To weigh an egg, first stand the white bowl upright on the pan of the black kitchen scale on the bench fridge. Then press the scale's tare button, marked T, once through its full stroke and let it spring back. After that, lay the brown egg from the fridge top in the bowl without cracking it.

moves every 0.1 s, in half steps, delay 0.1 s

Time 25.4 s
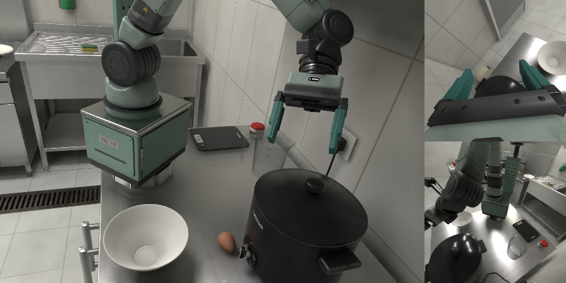C531 R548565361477567430411515544094e497482429

hold
R493502497502502498500
R483506495501506494500
R466512489503514483500
R447518484506522473460
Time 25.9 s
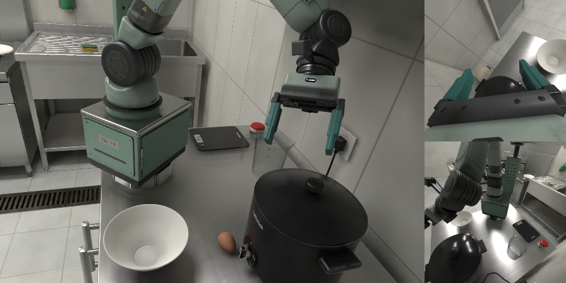C531 R544566360477569431414519548094e495481429

R432520480508530464460
R426524483510534460460
R424526484511538458460
R429524487511538458473
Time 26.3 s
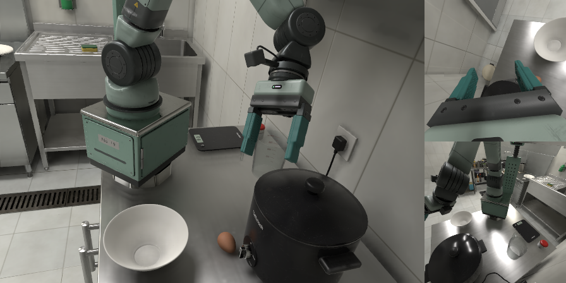C531 R529571356483579441436537568063e485477429

R431522489511538458500
R432522493511540458500
R434524494514540459500
R437524496514542461500
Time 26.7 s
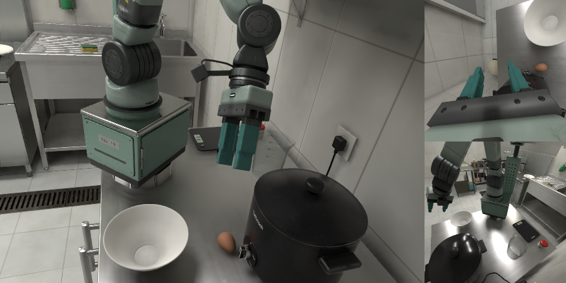C531 R516576354493587452471544585050e476474429

R435522496514544463500
R435522500514544463500
R436522502514544463500
R438524502517544465500
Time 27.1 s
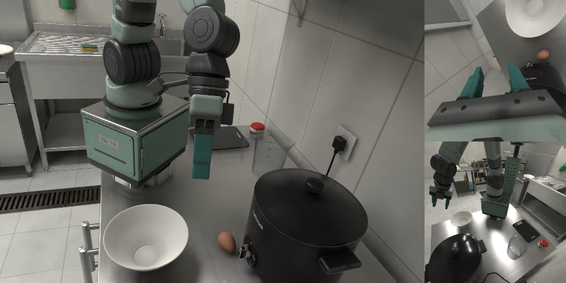C531 R502580354503592462510538592050e469473430

R438524504517544465500
R438526506517544467500
R438526508519546469500
R439528510521548468500
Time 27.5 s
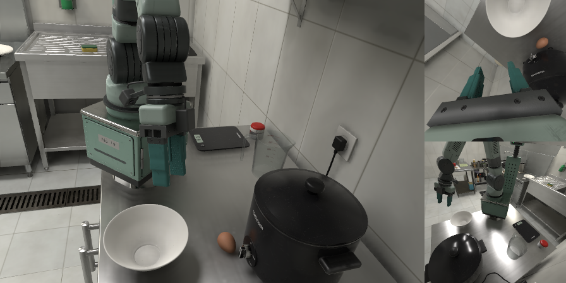C531 R489586355515594470546520586050e463473427

R439530514521548468500
R437530514519546469500
R440532516520546471500
R438536516522548472500
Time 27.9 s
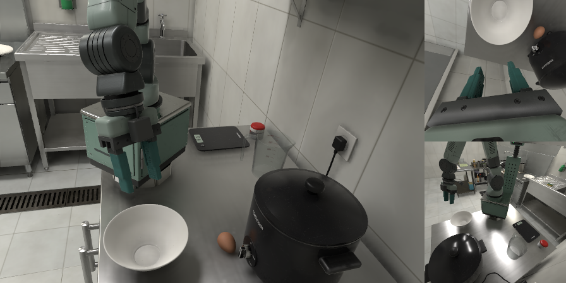C531 R476592358527593477574495567050e457474423

R438542520524546472500
R439546522524546472500
R439550526524548472500
R442556529524546474500
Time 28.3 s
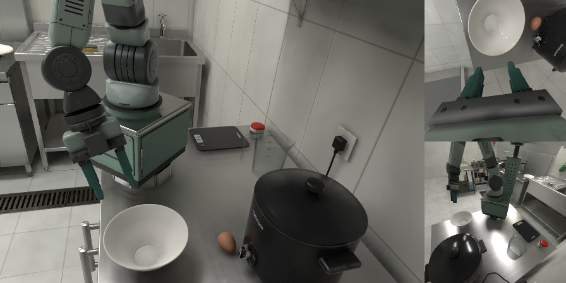C531 R464601362539590481588470536050e449477413

R443564533526546474500
R445572539526546474500
R452574542523542476500
R460572541521534480500
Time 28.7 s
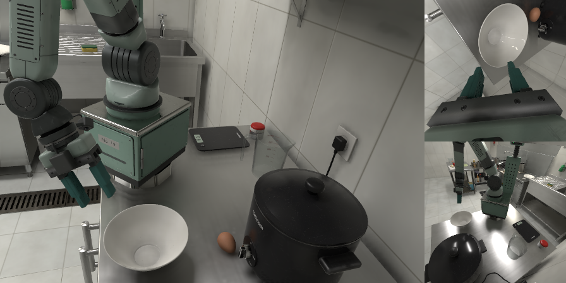C531 R453615370549585483587450501050e435487399

R471560533516526485500
R483542523511516490500
R492522513
R497508505502502500500
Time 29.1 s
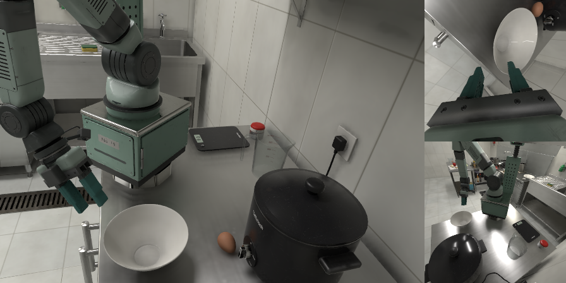C531 R449625375554582483581444485050e425495392

hold
hold
R506508499500500500494
R514518496
R525536494
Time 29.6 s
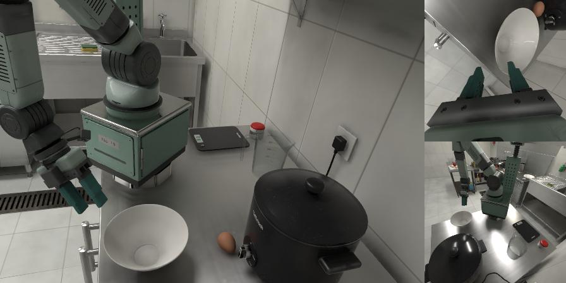C531 R449626375554583483581444485044e425497391

R533552491
R541562489500498500500
R541560489
R533548493
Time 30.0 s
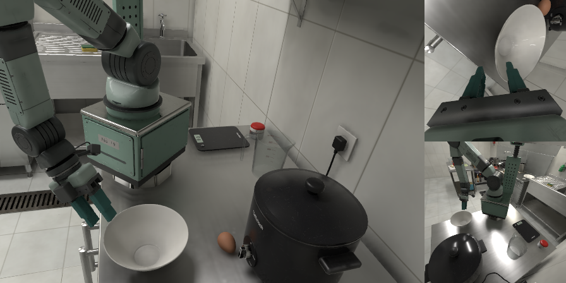C531 R456637373554583484581444485044e424508381

R523536494e500538472
R515526494
R512520496
R508512497
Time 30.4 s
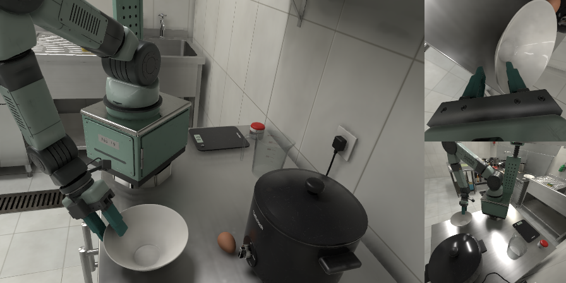C531 R461644372554583483581444485044e424514376

R504504499
hold
hold
hold
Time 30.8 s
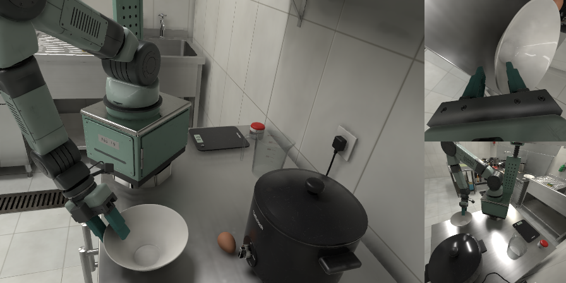C531 R462645372554583483582444485044e424515375

R500500500500500500460
R500500500500500500460
R500500500500500500460
R500500500500500500460
R500500500500500500473
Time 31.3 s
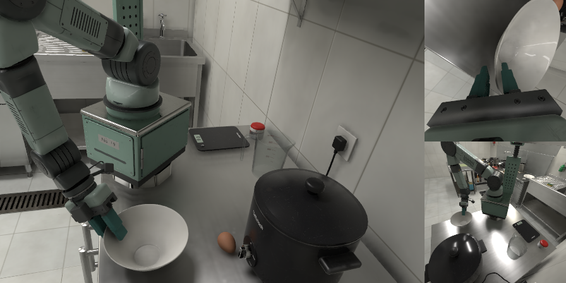C531 R462645371554583483581444485016e424515375

hold
hold
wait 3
R498488500
R500474500
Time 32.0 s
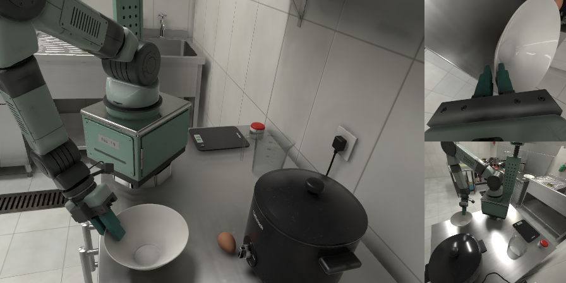C531 R462645371554583483581444485016e424514376

R504446499
R512422500500498498500
R522400500499496496500e527408571
R535394501499492496500e541408579
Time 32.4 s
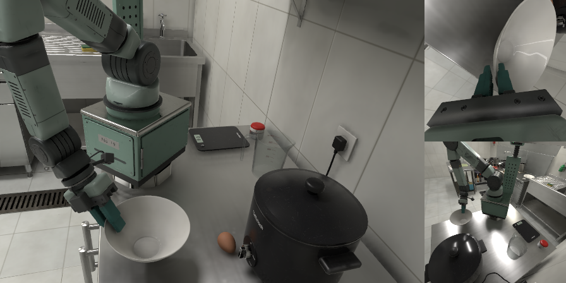C531 R463633372552584484583446486016e430500385

R547392501499488496500
R557398503500484498500
R566406508500482498500
R575410510499480496500
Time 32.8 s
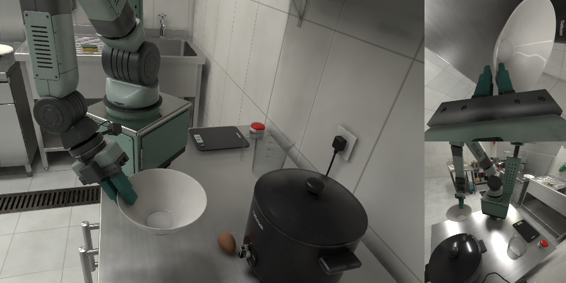C531 R474609372554584490584446495016e444483403

R581416513501478496500
R586422517501476496500
R591430524500474498500
R594438530499474496500
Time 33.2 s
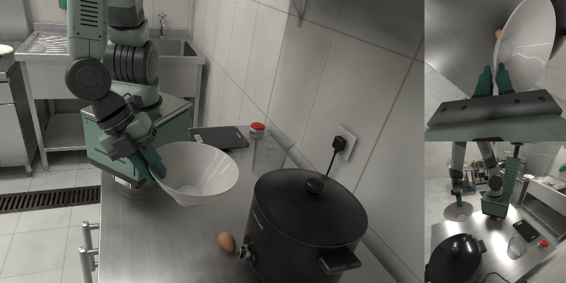C531 R489596375555584499583445508016e454475418

R595446539501472496500
R596452545501470496500
R594460554499470496500
R593468560499470496500
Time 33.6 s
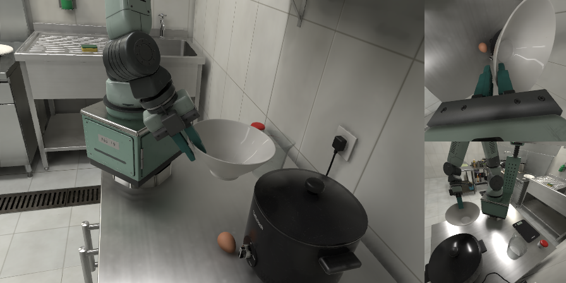C531 R509585384554584510580445525016e460473427

R590476571502470498500
R583482574502470498500
R578488583501468496500
R575494589501468496500
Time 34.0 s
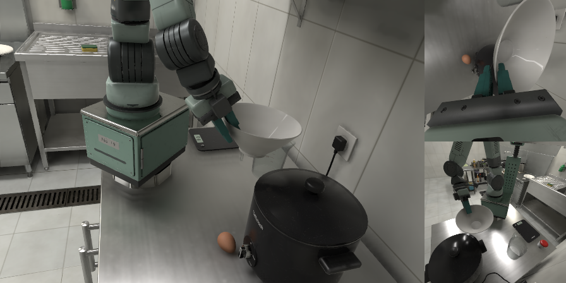C531 R529581401550584523571446544016e464472430

R565500593504470497500
R560504598504470497500
R553510603504468497500
R543514605502468498500
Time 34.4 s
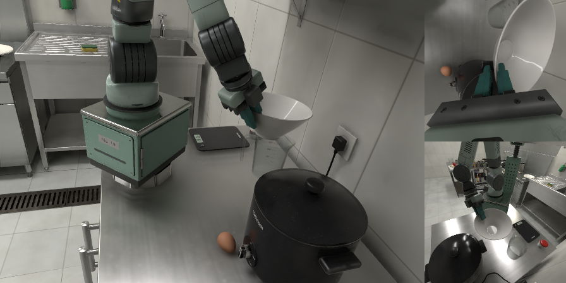C531 R540582418545584532562446557016e469473429

R533518606502470498500
R527520609504470497500e533512477
R518524613504470497500e538514472
R509528608504470497500e543516475
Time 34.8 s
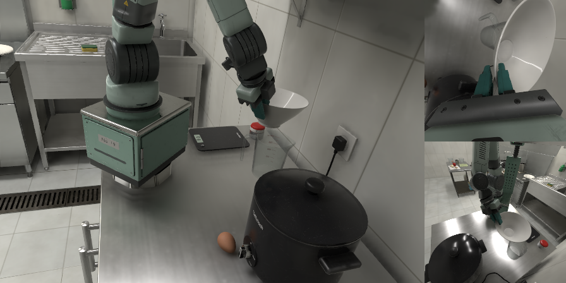C531 R547587441536584541548446569016e476475426

R501532609504470499500
R495534608504470499500
R486538605504470499500
R479542607504468499500
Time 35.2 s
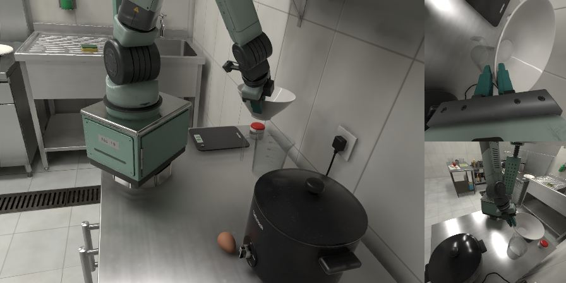C531 R547595466526584548530445578016e487479423

R472548602504470499500
R467552596504470499500
R462558589504472499500
R459564584504472499500
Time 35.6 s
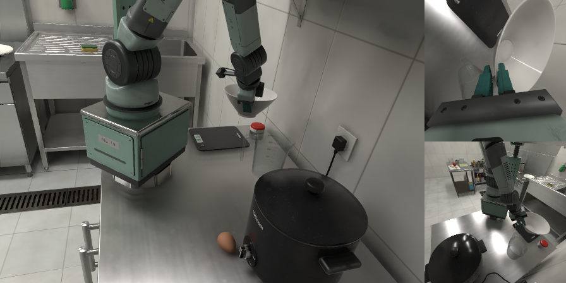C531 R542605484516584552515445582016e504489419

R455572572504474499500
R459578559504478499500
R466582544504484501500
R478576528504490501500
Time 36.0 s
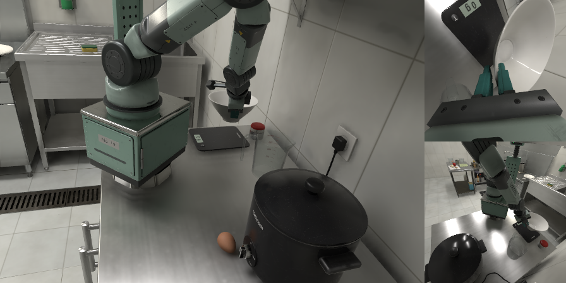C531 R532623499507584555500445584016e525513413

R488558512
R495536505
R500514500
hold
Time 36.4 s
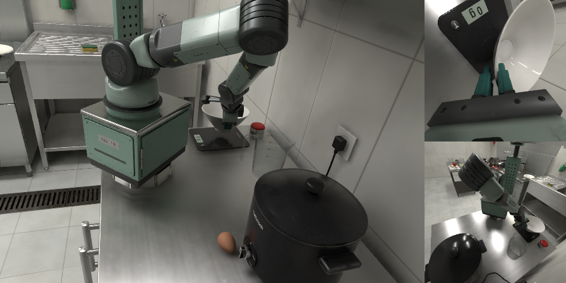C531 R531632501505583555499445584016e532526411

hold
hold
R502506500506500499500
R504514501508500501500
R504520501
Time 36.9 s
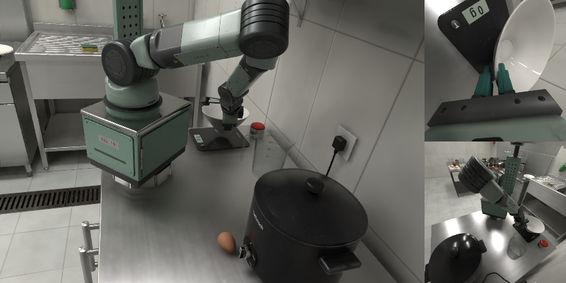C531 R531633501506583556498444583016e532530408

R502518500e506534489
R502518500e506532489
R500516500e504532489
R500514500e504528489
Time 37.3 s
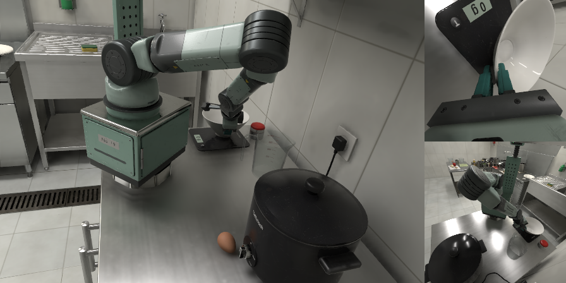C531 R532638501505582557499443582016e534535407

R500512498e502524489
Re501516494
R500506500498500498521
hold
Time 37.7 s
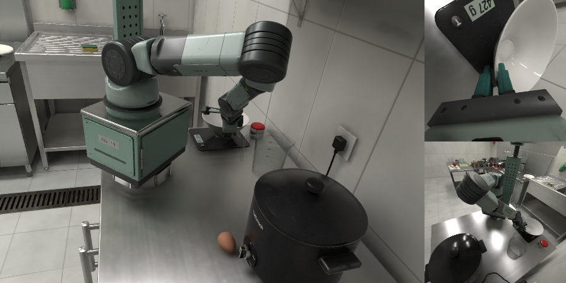C531 R532640501505581558499442581016e534538406

hold
hold
hold
hold
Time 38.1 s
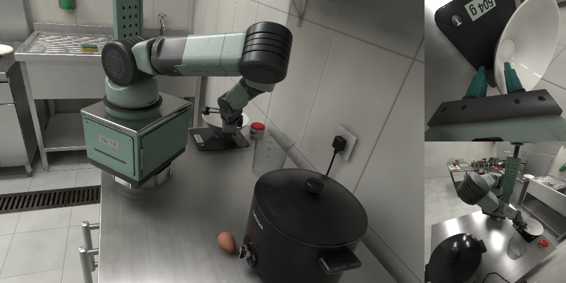C531 R532640501506582557498443582037e534538406

R499490494
R497476484
R497454468
R497442458498504502500
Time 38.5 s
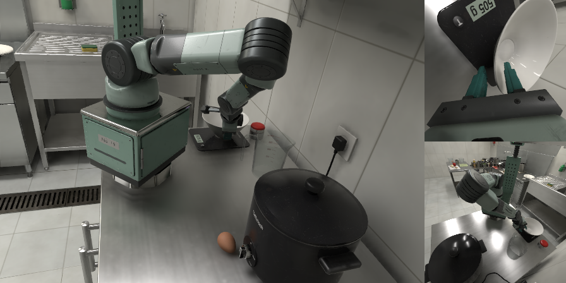C531 R531637499506582557498443582037e531531405

R500446462498522511500
R504460473495540517464e466454487
R505470483493550521500e476472492
R506474487494554525500e483476497
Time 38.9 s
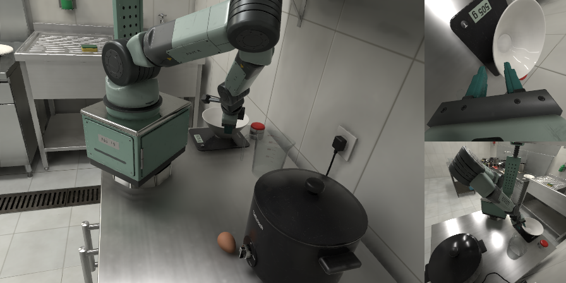C531 R532627492510584553518446582037e523519403

R511476490496554525500e486480498
R511478492496554525500
R512478496498554523500
R512478498498554523500
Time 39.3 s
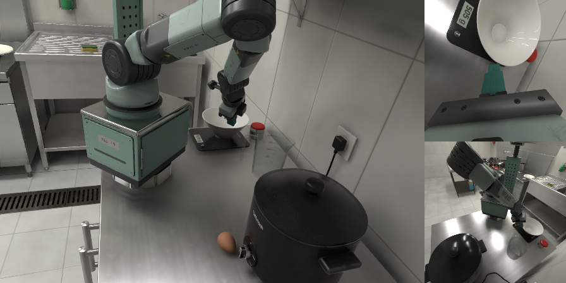C531 R533622490514588546557455569000e521515403

R512478500500554524500e493486505
R513478504502554524500e495488507
R510482511502554526500e500492510
R507484517502552526500e507494517
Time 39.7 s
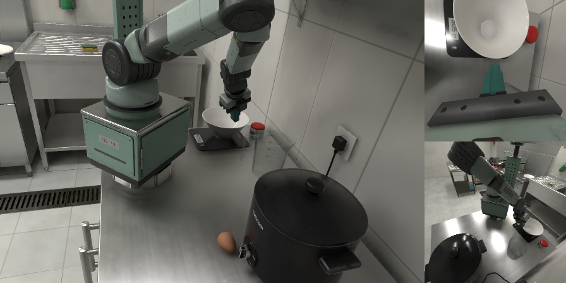C531 R536617490515590540586468540000e520512405

R497492521502552528500e515504518
R487502522502554528500
R477510520503552530500
R472514517503550530500
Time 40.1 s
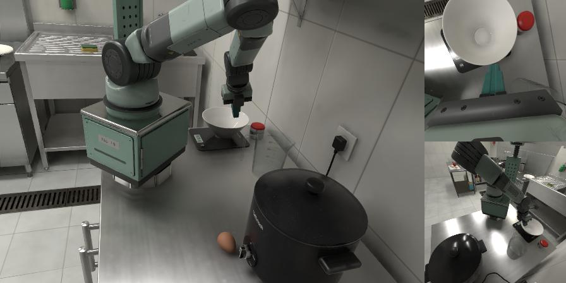C531 R534617495511592537599489500000e523513409

R469516511501552530500
R466518505501552530500e519524505
R464520502501550530500
R462522500501550532500
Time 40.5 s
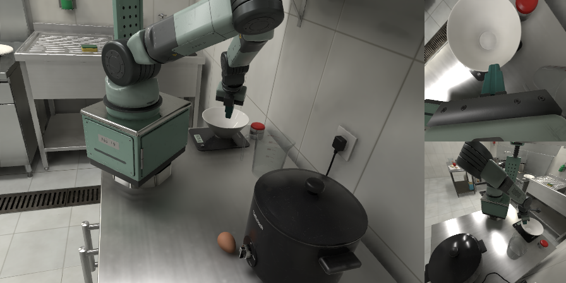C531 R528620496504594535594508468000e527518410

R459526498499550533500
R457528495497550535500
R448536492495550535500e519544491
R446546488495546535500
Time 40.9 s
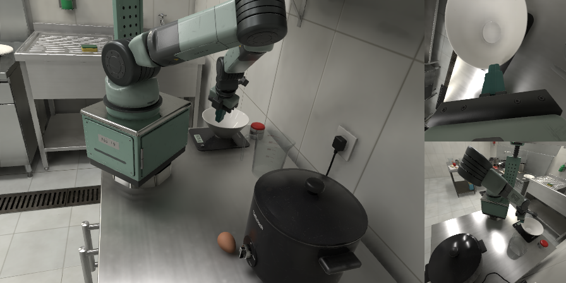C531 R519625496494594534573528437000e530524409

R448560490495540531500
R457566495494532527500
R471556498497520517500
R488536502497510509500
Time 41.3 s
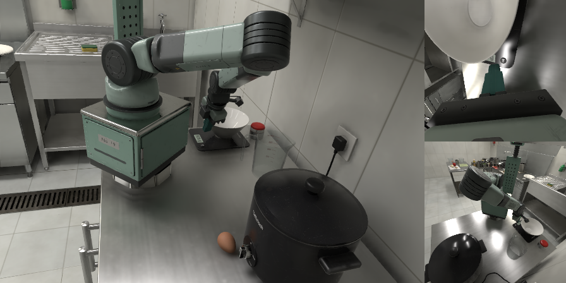C531 R509638494483593534546538420000e535538409

R496518501
hold
R500500500500500500500
hold
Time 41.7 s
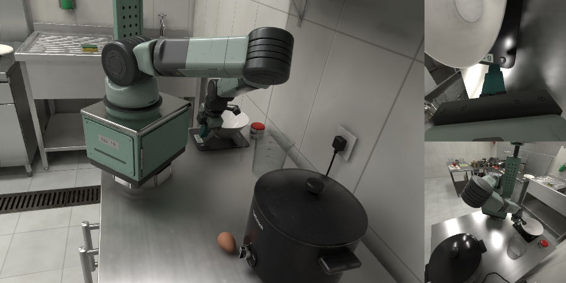C531 R508641495482592534543538418000e536541410

R500502500
R498508502e504516497
R499516506
R497526509500498500500
R495534509
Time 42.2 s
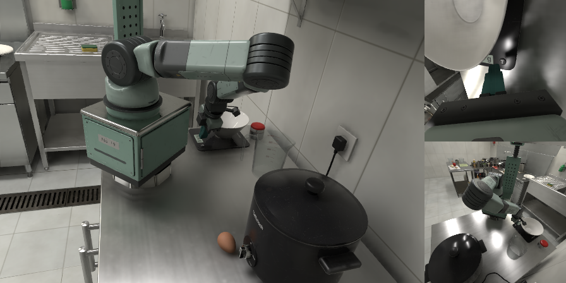C531 R508645496482592533544538419000e538545410

R497534509
R499530504
R500522502
R500518500
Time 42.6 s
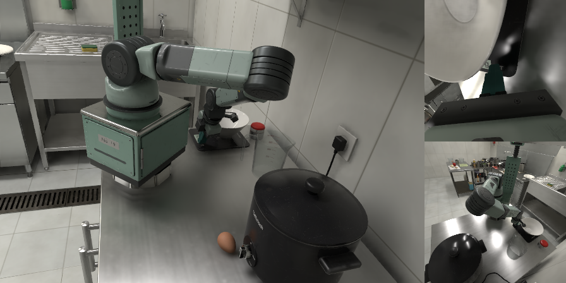C531 R508650497482592533544538419000e540552412

R500514500
R500510500
R500508500
hold
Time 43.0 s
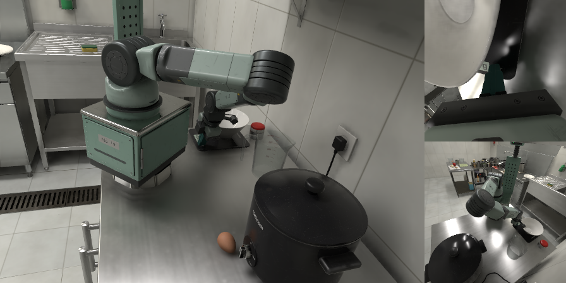C531 R508652497482592534544538419000e540553412

hold
R502492498
R503472493e493472491
R512444484500504498500e480440477
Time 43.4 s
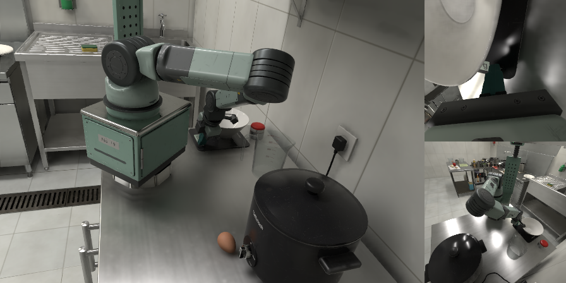C531 R508649496482592533544538419000e539550411

R520424475502508498500e463414461
R537418456504518497500e442400440
R551422439504526497540e421404423
R561434424505532495540
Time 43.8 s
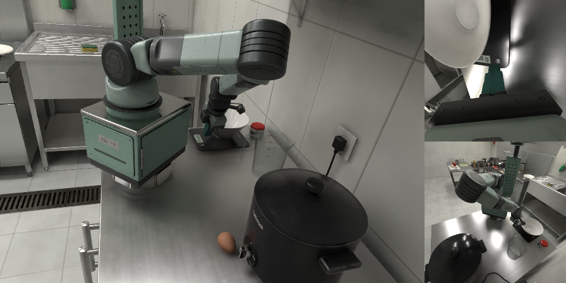C531 R515633487488592537535539415000e528531400

R561448415505532495540
R560458405503534493540e395446424
R557466400500536490540e394456432
R549474391498538488526e394462442
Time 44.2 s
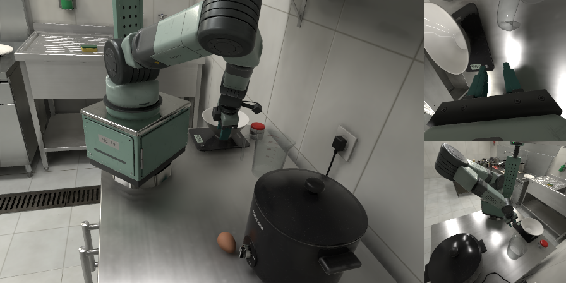C531 R527624469502592540516539409048e506519384

R543480386496536488500e395464454
R536486381494536487500e399466465
R529492378492536485500e407468476
R519500377490536485500e416474483
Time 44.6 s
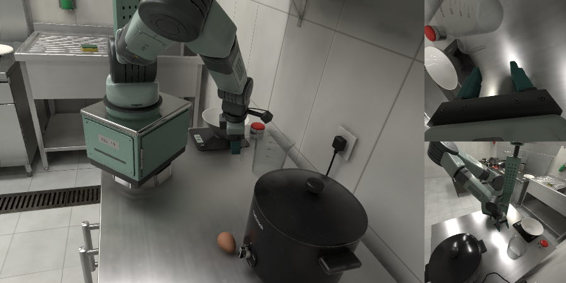C531 R535621445521592534495536407060e486513376

R510504375486536488500e420484482
R499510379484534488500e421502476
R490516376482534491500e420520468
R481524378482534491500
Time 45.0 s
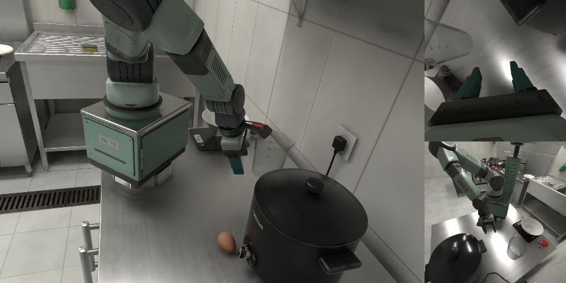C531 R535623419534592517474527407060e469512372

R475530382481534493500
R464538386479534495500
R458542391479532497500
R455544406483528497500e429564473
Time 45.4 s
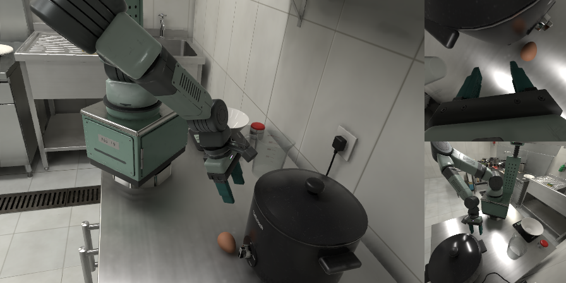C531 R528630396540592496454516413060e454522365

R457544420486524498500e438564478
R467536446490518500500
R479526467492512501500
R490512485
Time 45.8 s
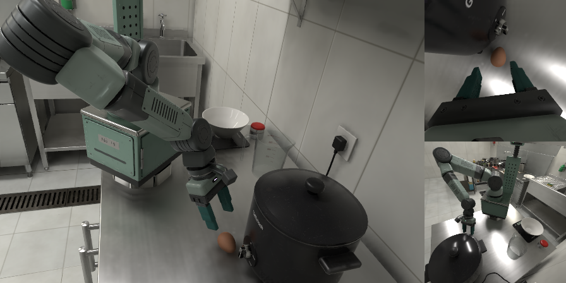C531 R521637383539591484443510419060e444532362

hold
hold
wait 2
R506512499500500500497
R512526498500500500496
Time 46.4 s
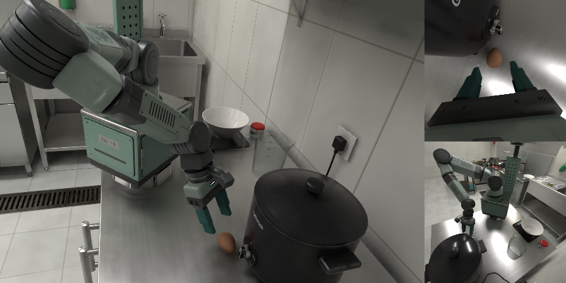C531 R521638383539591483442509419060e444533361

R521544495
R527556494
R525552494
R517540495
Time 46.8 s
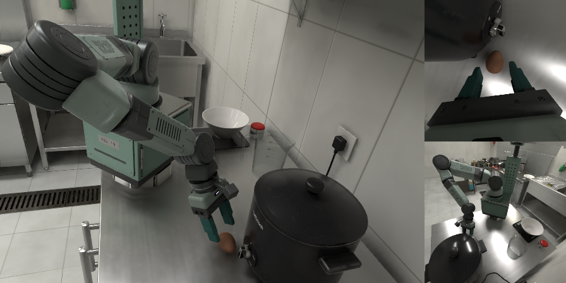C531 R526647382539591483442510419056e449544358

R513530494
R510522496
R506512499
hold
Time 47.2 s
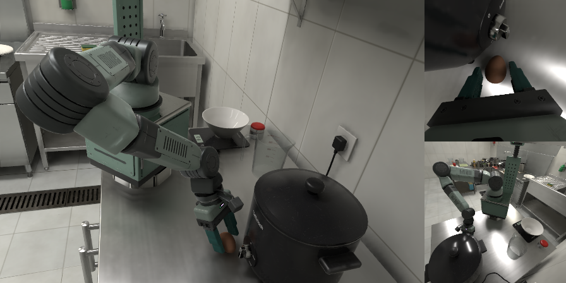C531 R528653381539591483442509419056e452549357

R500500498
R498500498500500500497
R500500500502500500496
hold
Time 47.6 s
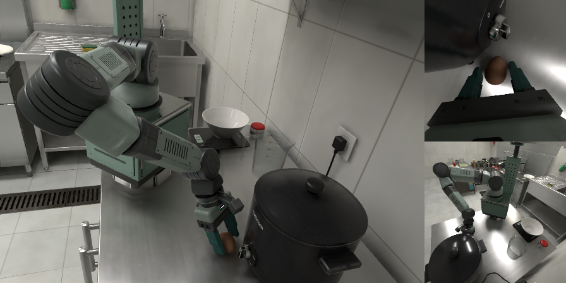C531 R528653381539591483442509419052e451549357

R500500500500500500497
hold
R500500500500500500497
hold
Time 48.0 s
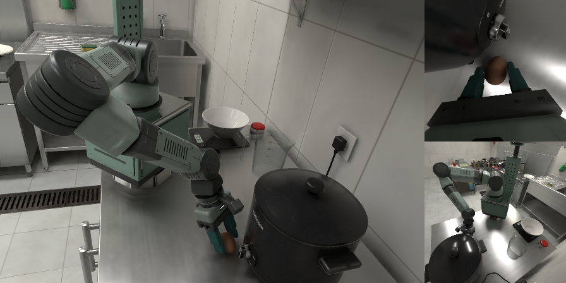C531 R528653381539591483442510419046e451549357

R500500500500500500497
hold
hold
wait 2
R500488500
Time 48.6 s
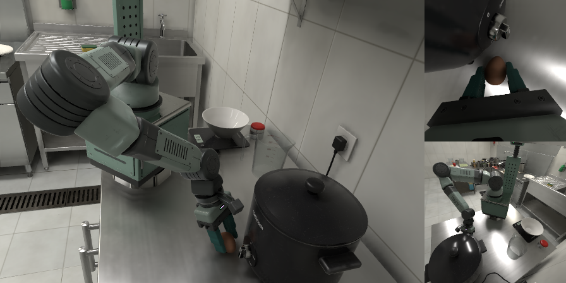C531 R528653381539591483442510419044e451549357

R500472502500498500500
R499448504500496502500e498444511
R498428512501490504500
R501410530503482504500
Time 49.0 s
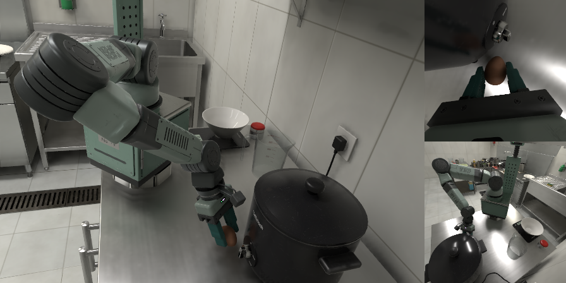C531 R528644382538591485445509417044e451538359

R502406550503474506500
R506412564503468508500
R509422571503462508500
R514434575503460506500e543400568
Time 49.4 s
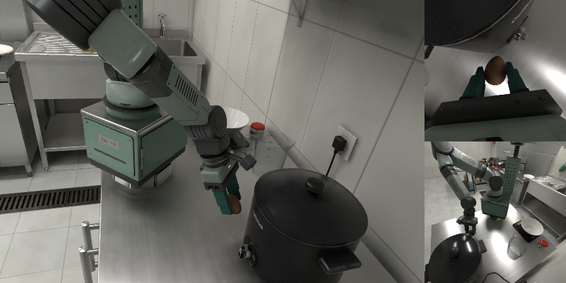C531 R529626394536593495464509407044e458512371

R514446573503462504500
R518454572503462504500
R518460572501460504500
R518464572501460504500e540450560
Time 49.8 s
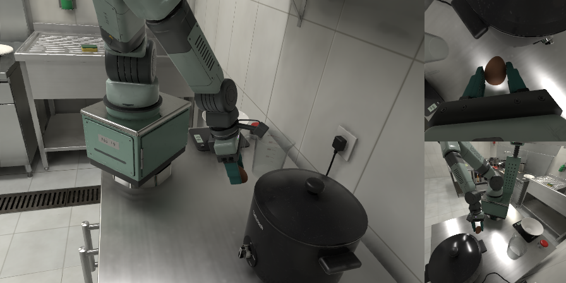C531 R532616409533594505490509401044e467495385

R518468572502460502500
R517474570502460502500
R517478570500460502500
R516482572500460502500
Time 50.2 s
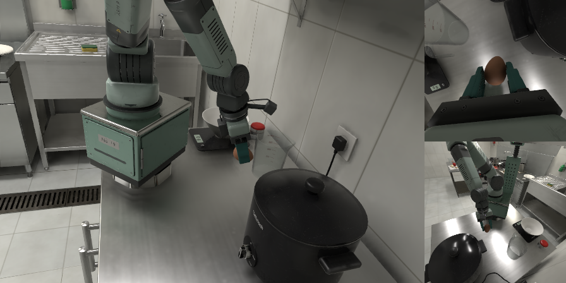C531 R536610423529595515518510402044e471493389

R516484572502460500500
R513486571502462500500
R514488573500462500500
R512492573500462500500
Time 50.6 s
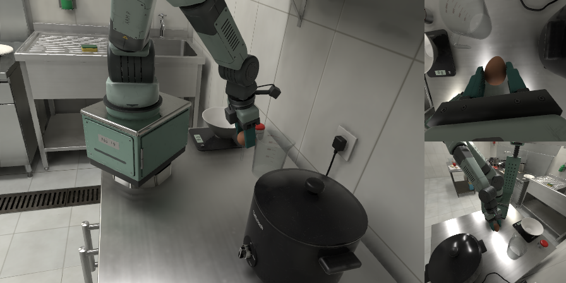C531 R539607440523595523548510413044e478497387

R512494575502460498500
R510498573502460498500
R508500574502462498500
R504502576502462498500e563532504
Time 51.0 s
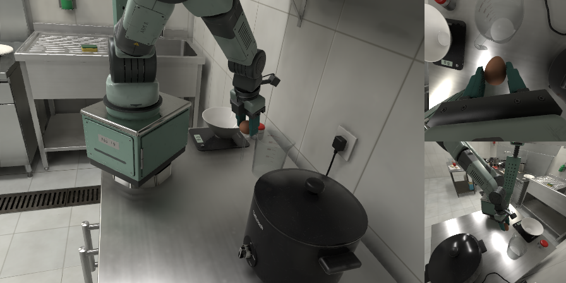C531 R541606454517594529568510427044e489502387

R502504579502462498500
R501506581502460498500
R499508581502462498500
R495512584503460495500
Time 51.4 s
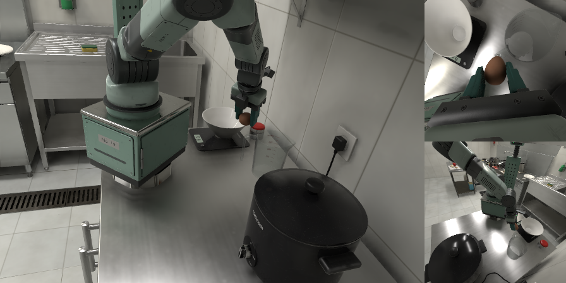C531 R541607470510594533585509449044e503508390

R493514584503462495500
R489518583503462495500
R486522587503462495500
R482526588503462495500
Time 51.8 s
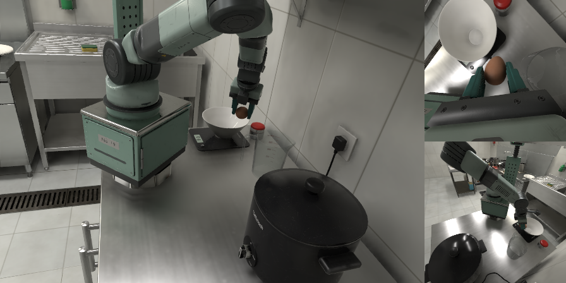C531 R539611488503593537596507474044e518514399

R478530591503462495500e571544562
R476538591503462495500
R472544590503462495500
R472550577504466497500
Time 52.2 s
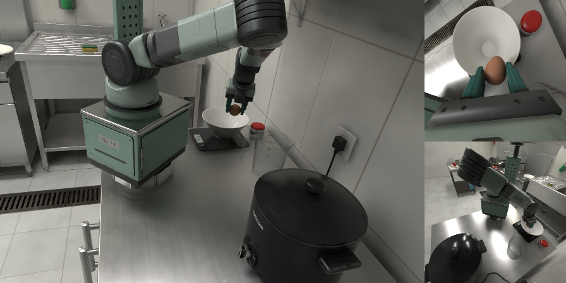C531 R533620509494592539600504505044e532524414

R476552563504474497500
R484544541504484497500
R491530522502490498500
R497516507
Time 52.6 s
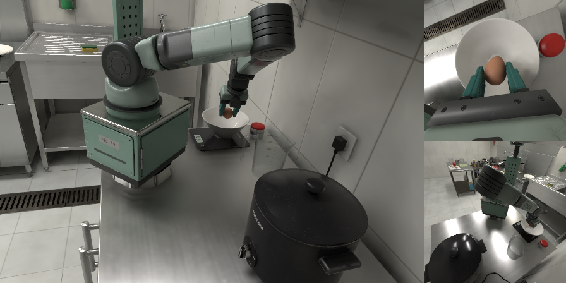C531 R530628516491591539599503516044e539531424

hold
hold
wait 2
R500510500
R500524502
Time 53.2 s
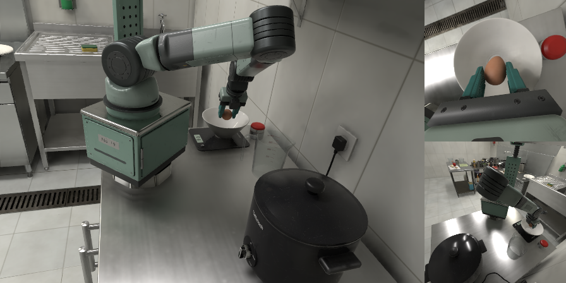C531 R530629516491591539599502516044e539532424

R499548506e517536516
R497564509e519550519
R497564509500502500500e519550519
R499550506e512540514
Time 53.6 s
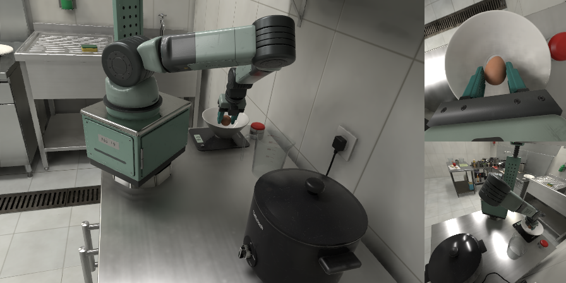C531 R530639518491591539599503516044e543541428

R499534504
R498522502
R498514502
R500510502
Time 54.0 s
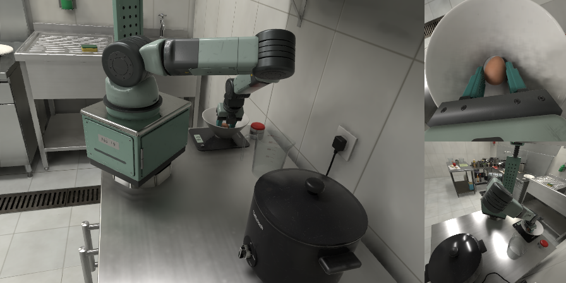C531 R529646519492592539599502516044e544545430

hold
R500502500
hold
hold
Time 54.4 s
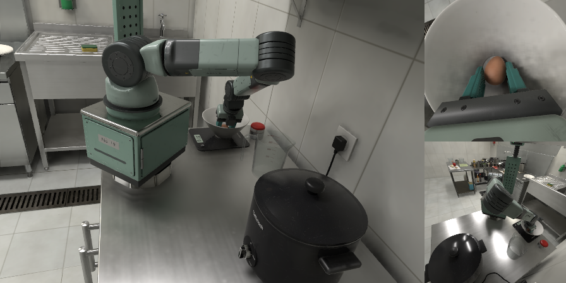C531 R530647519492592539599502516044e544546430

R500500500500500500507
hold
hold
hold
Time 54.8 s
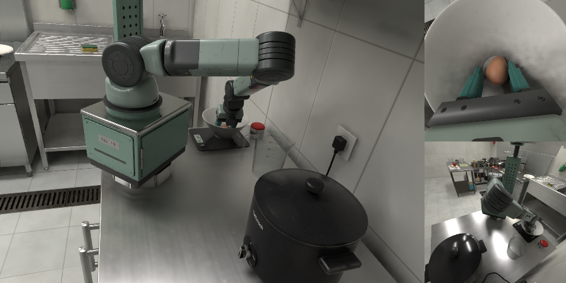C531 R530647519492591539599502516051e544546430

R500496498
R499486496
R501474494
R503462491
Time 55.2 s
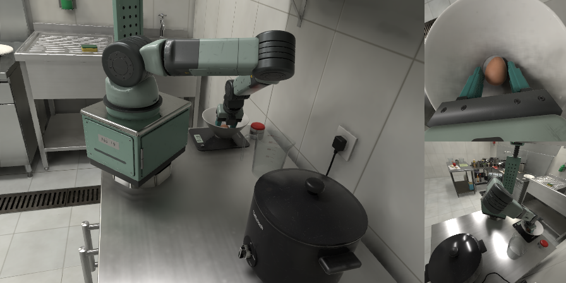C531 R529645518492591539599502516051e544543429

R502448489
R503432491e480448479
R501418494500500500540e476444475
R501406496500500500540e471440472
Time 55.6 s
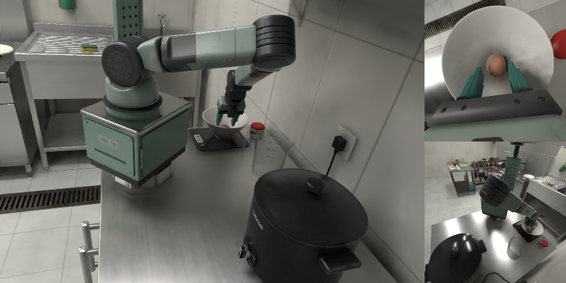C531 R530633516492591540599502515051e540533425

R499404496500498500540e469444471
R501412496500500500536e471454472
R501434496
R500454498
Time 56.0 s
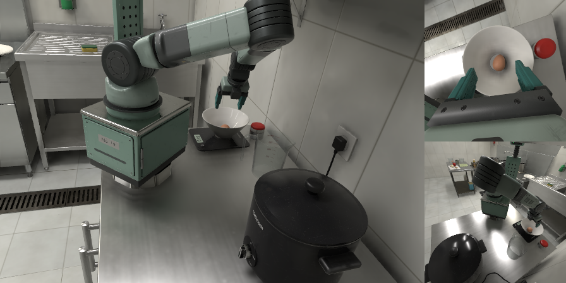C531 R530615515492592540599502515093e534523419

R500476500
R500490500
hold
hold
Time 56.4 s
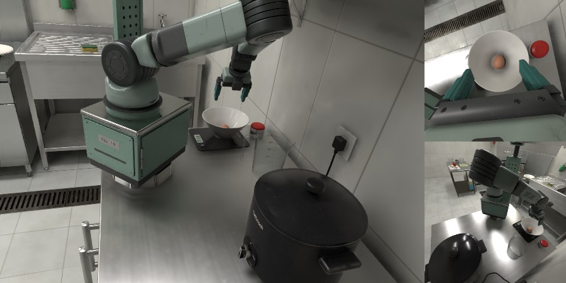C531 R530610515492592540599502515094e532521418

hold
hold
hold
hold
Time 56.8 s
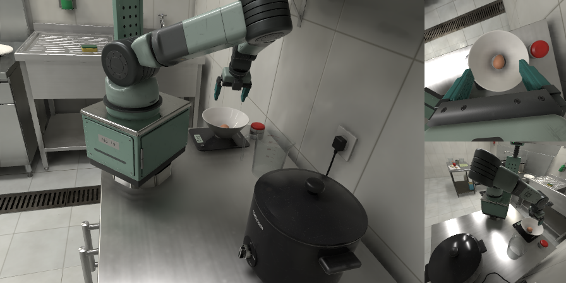C531 R530610515492592540599502515094e533521418

hold
hold
hold
hold
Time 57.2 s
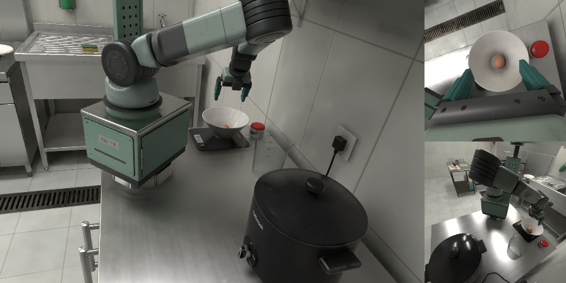C531 R530610515492592540599502515094e533521418

done
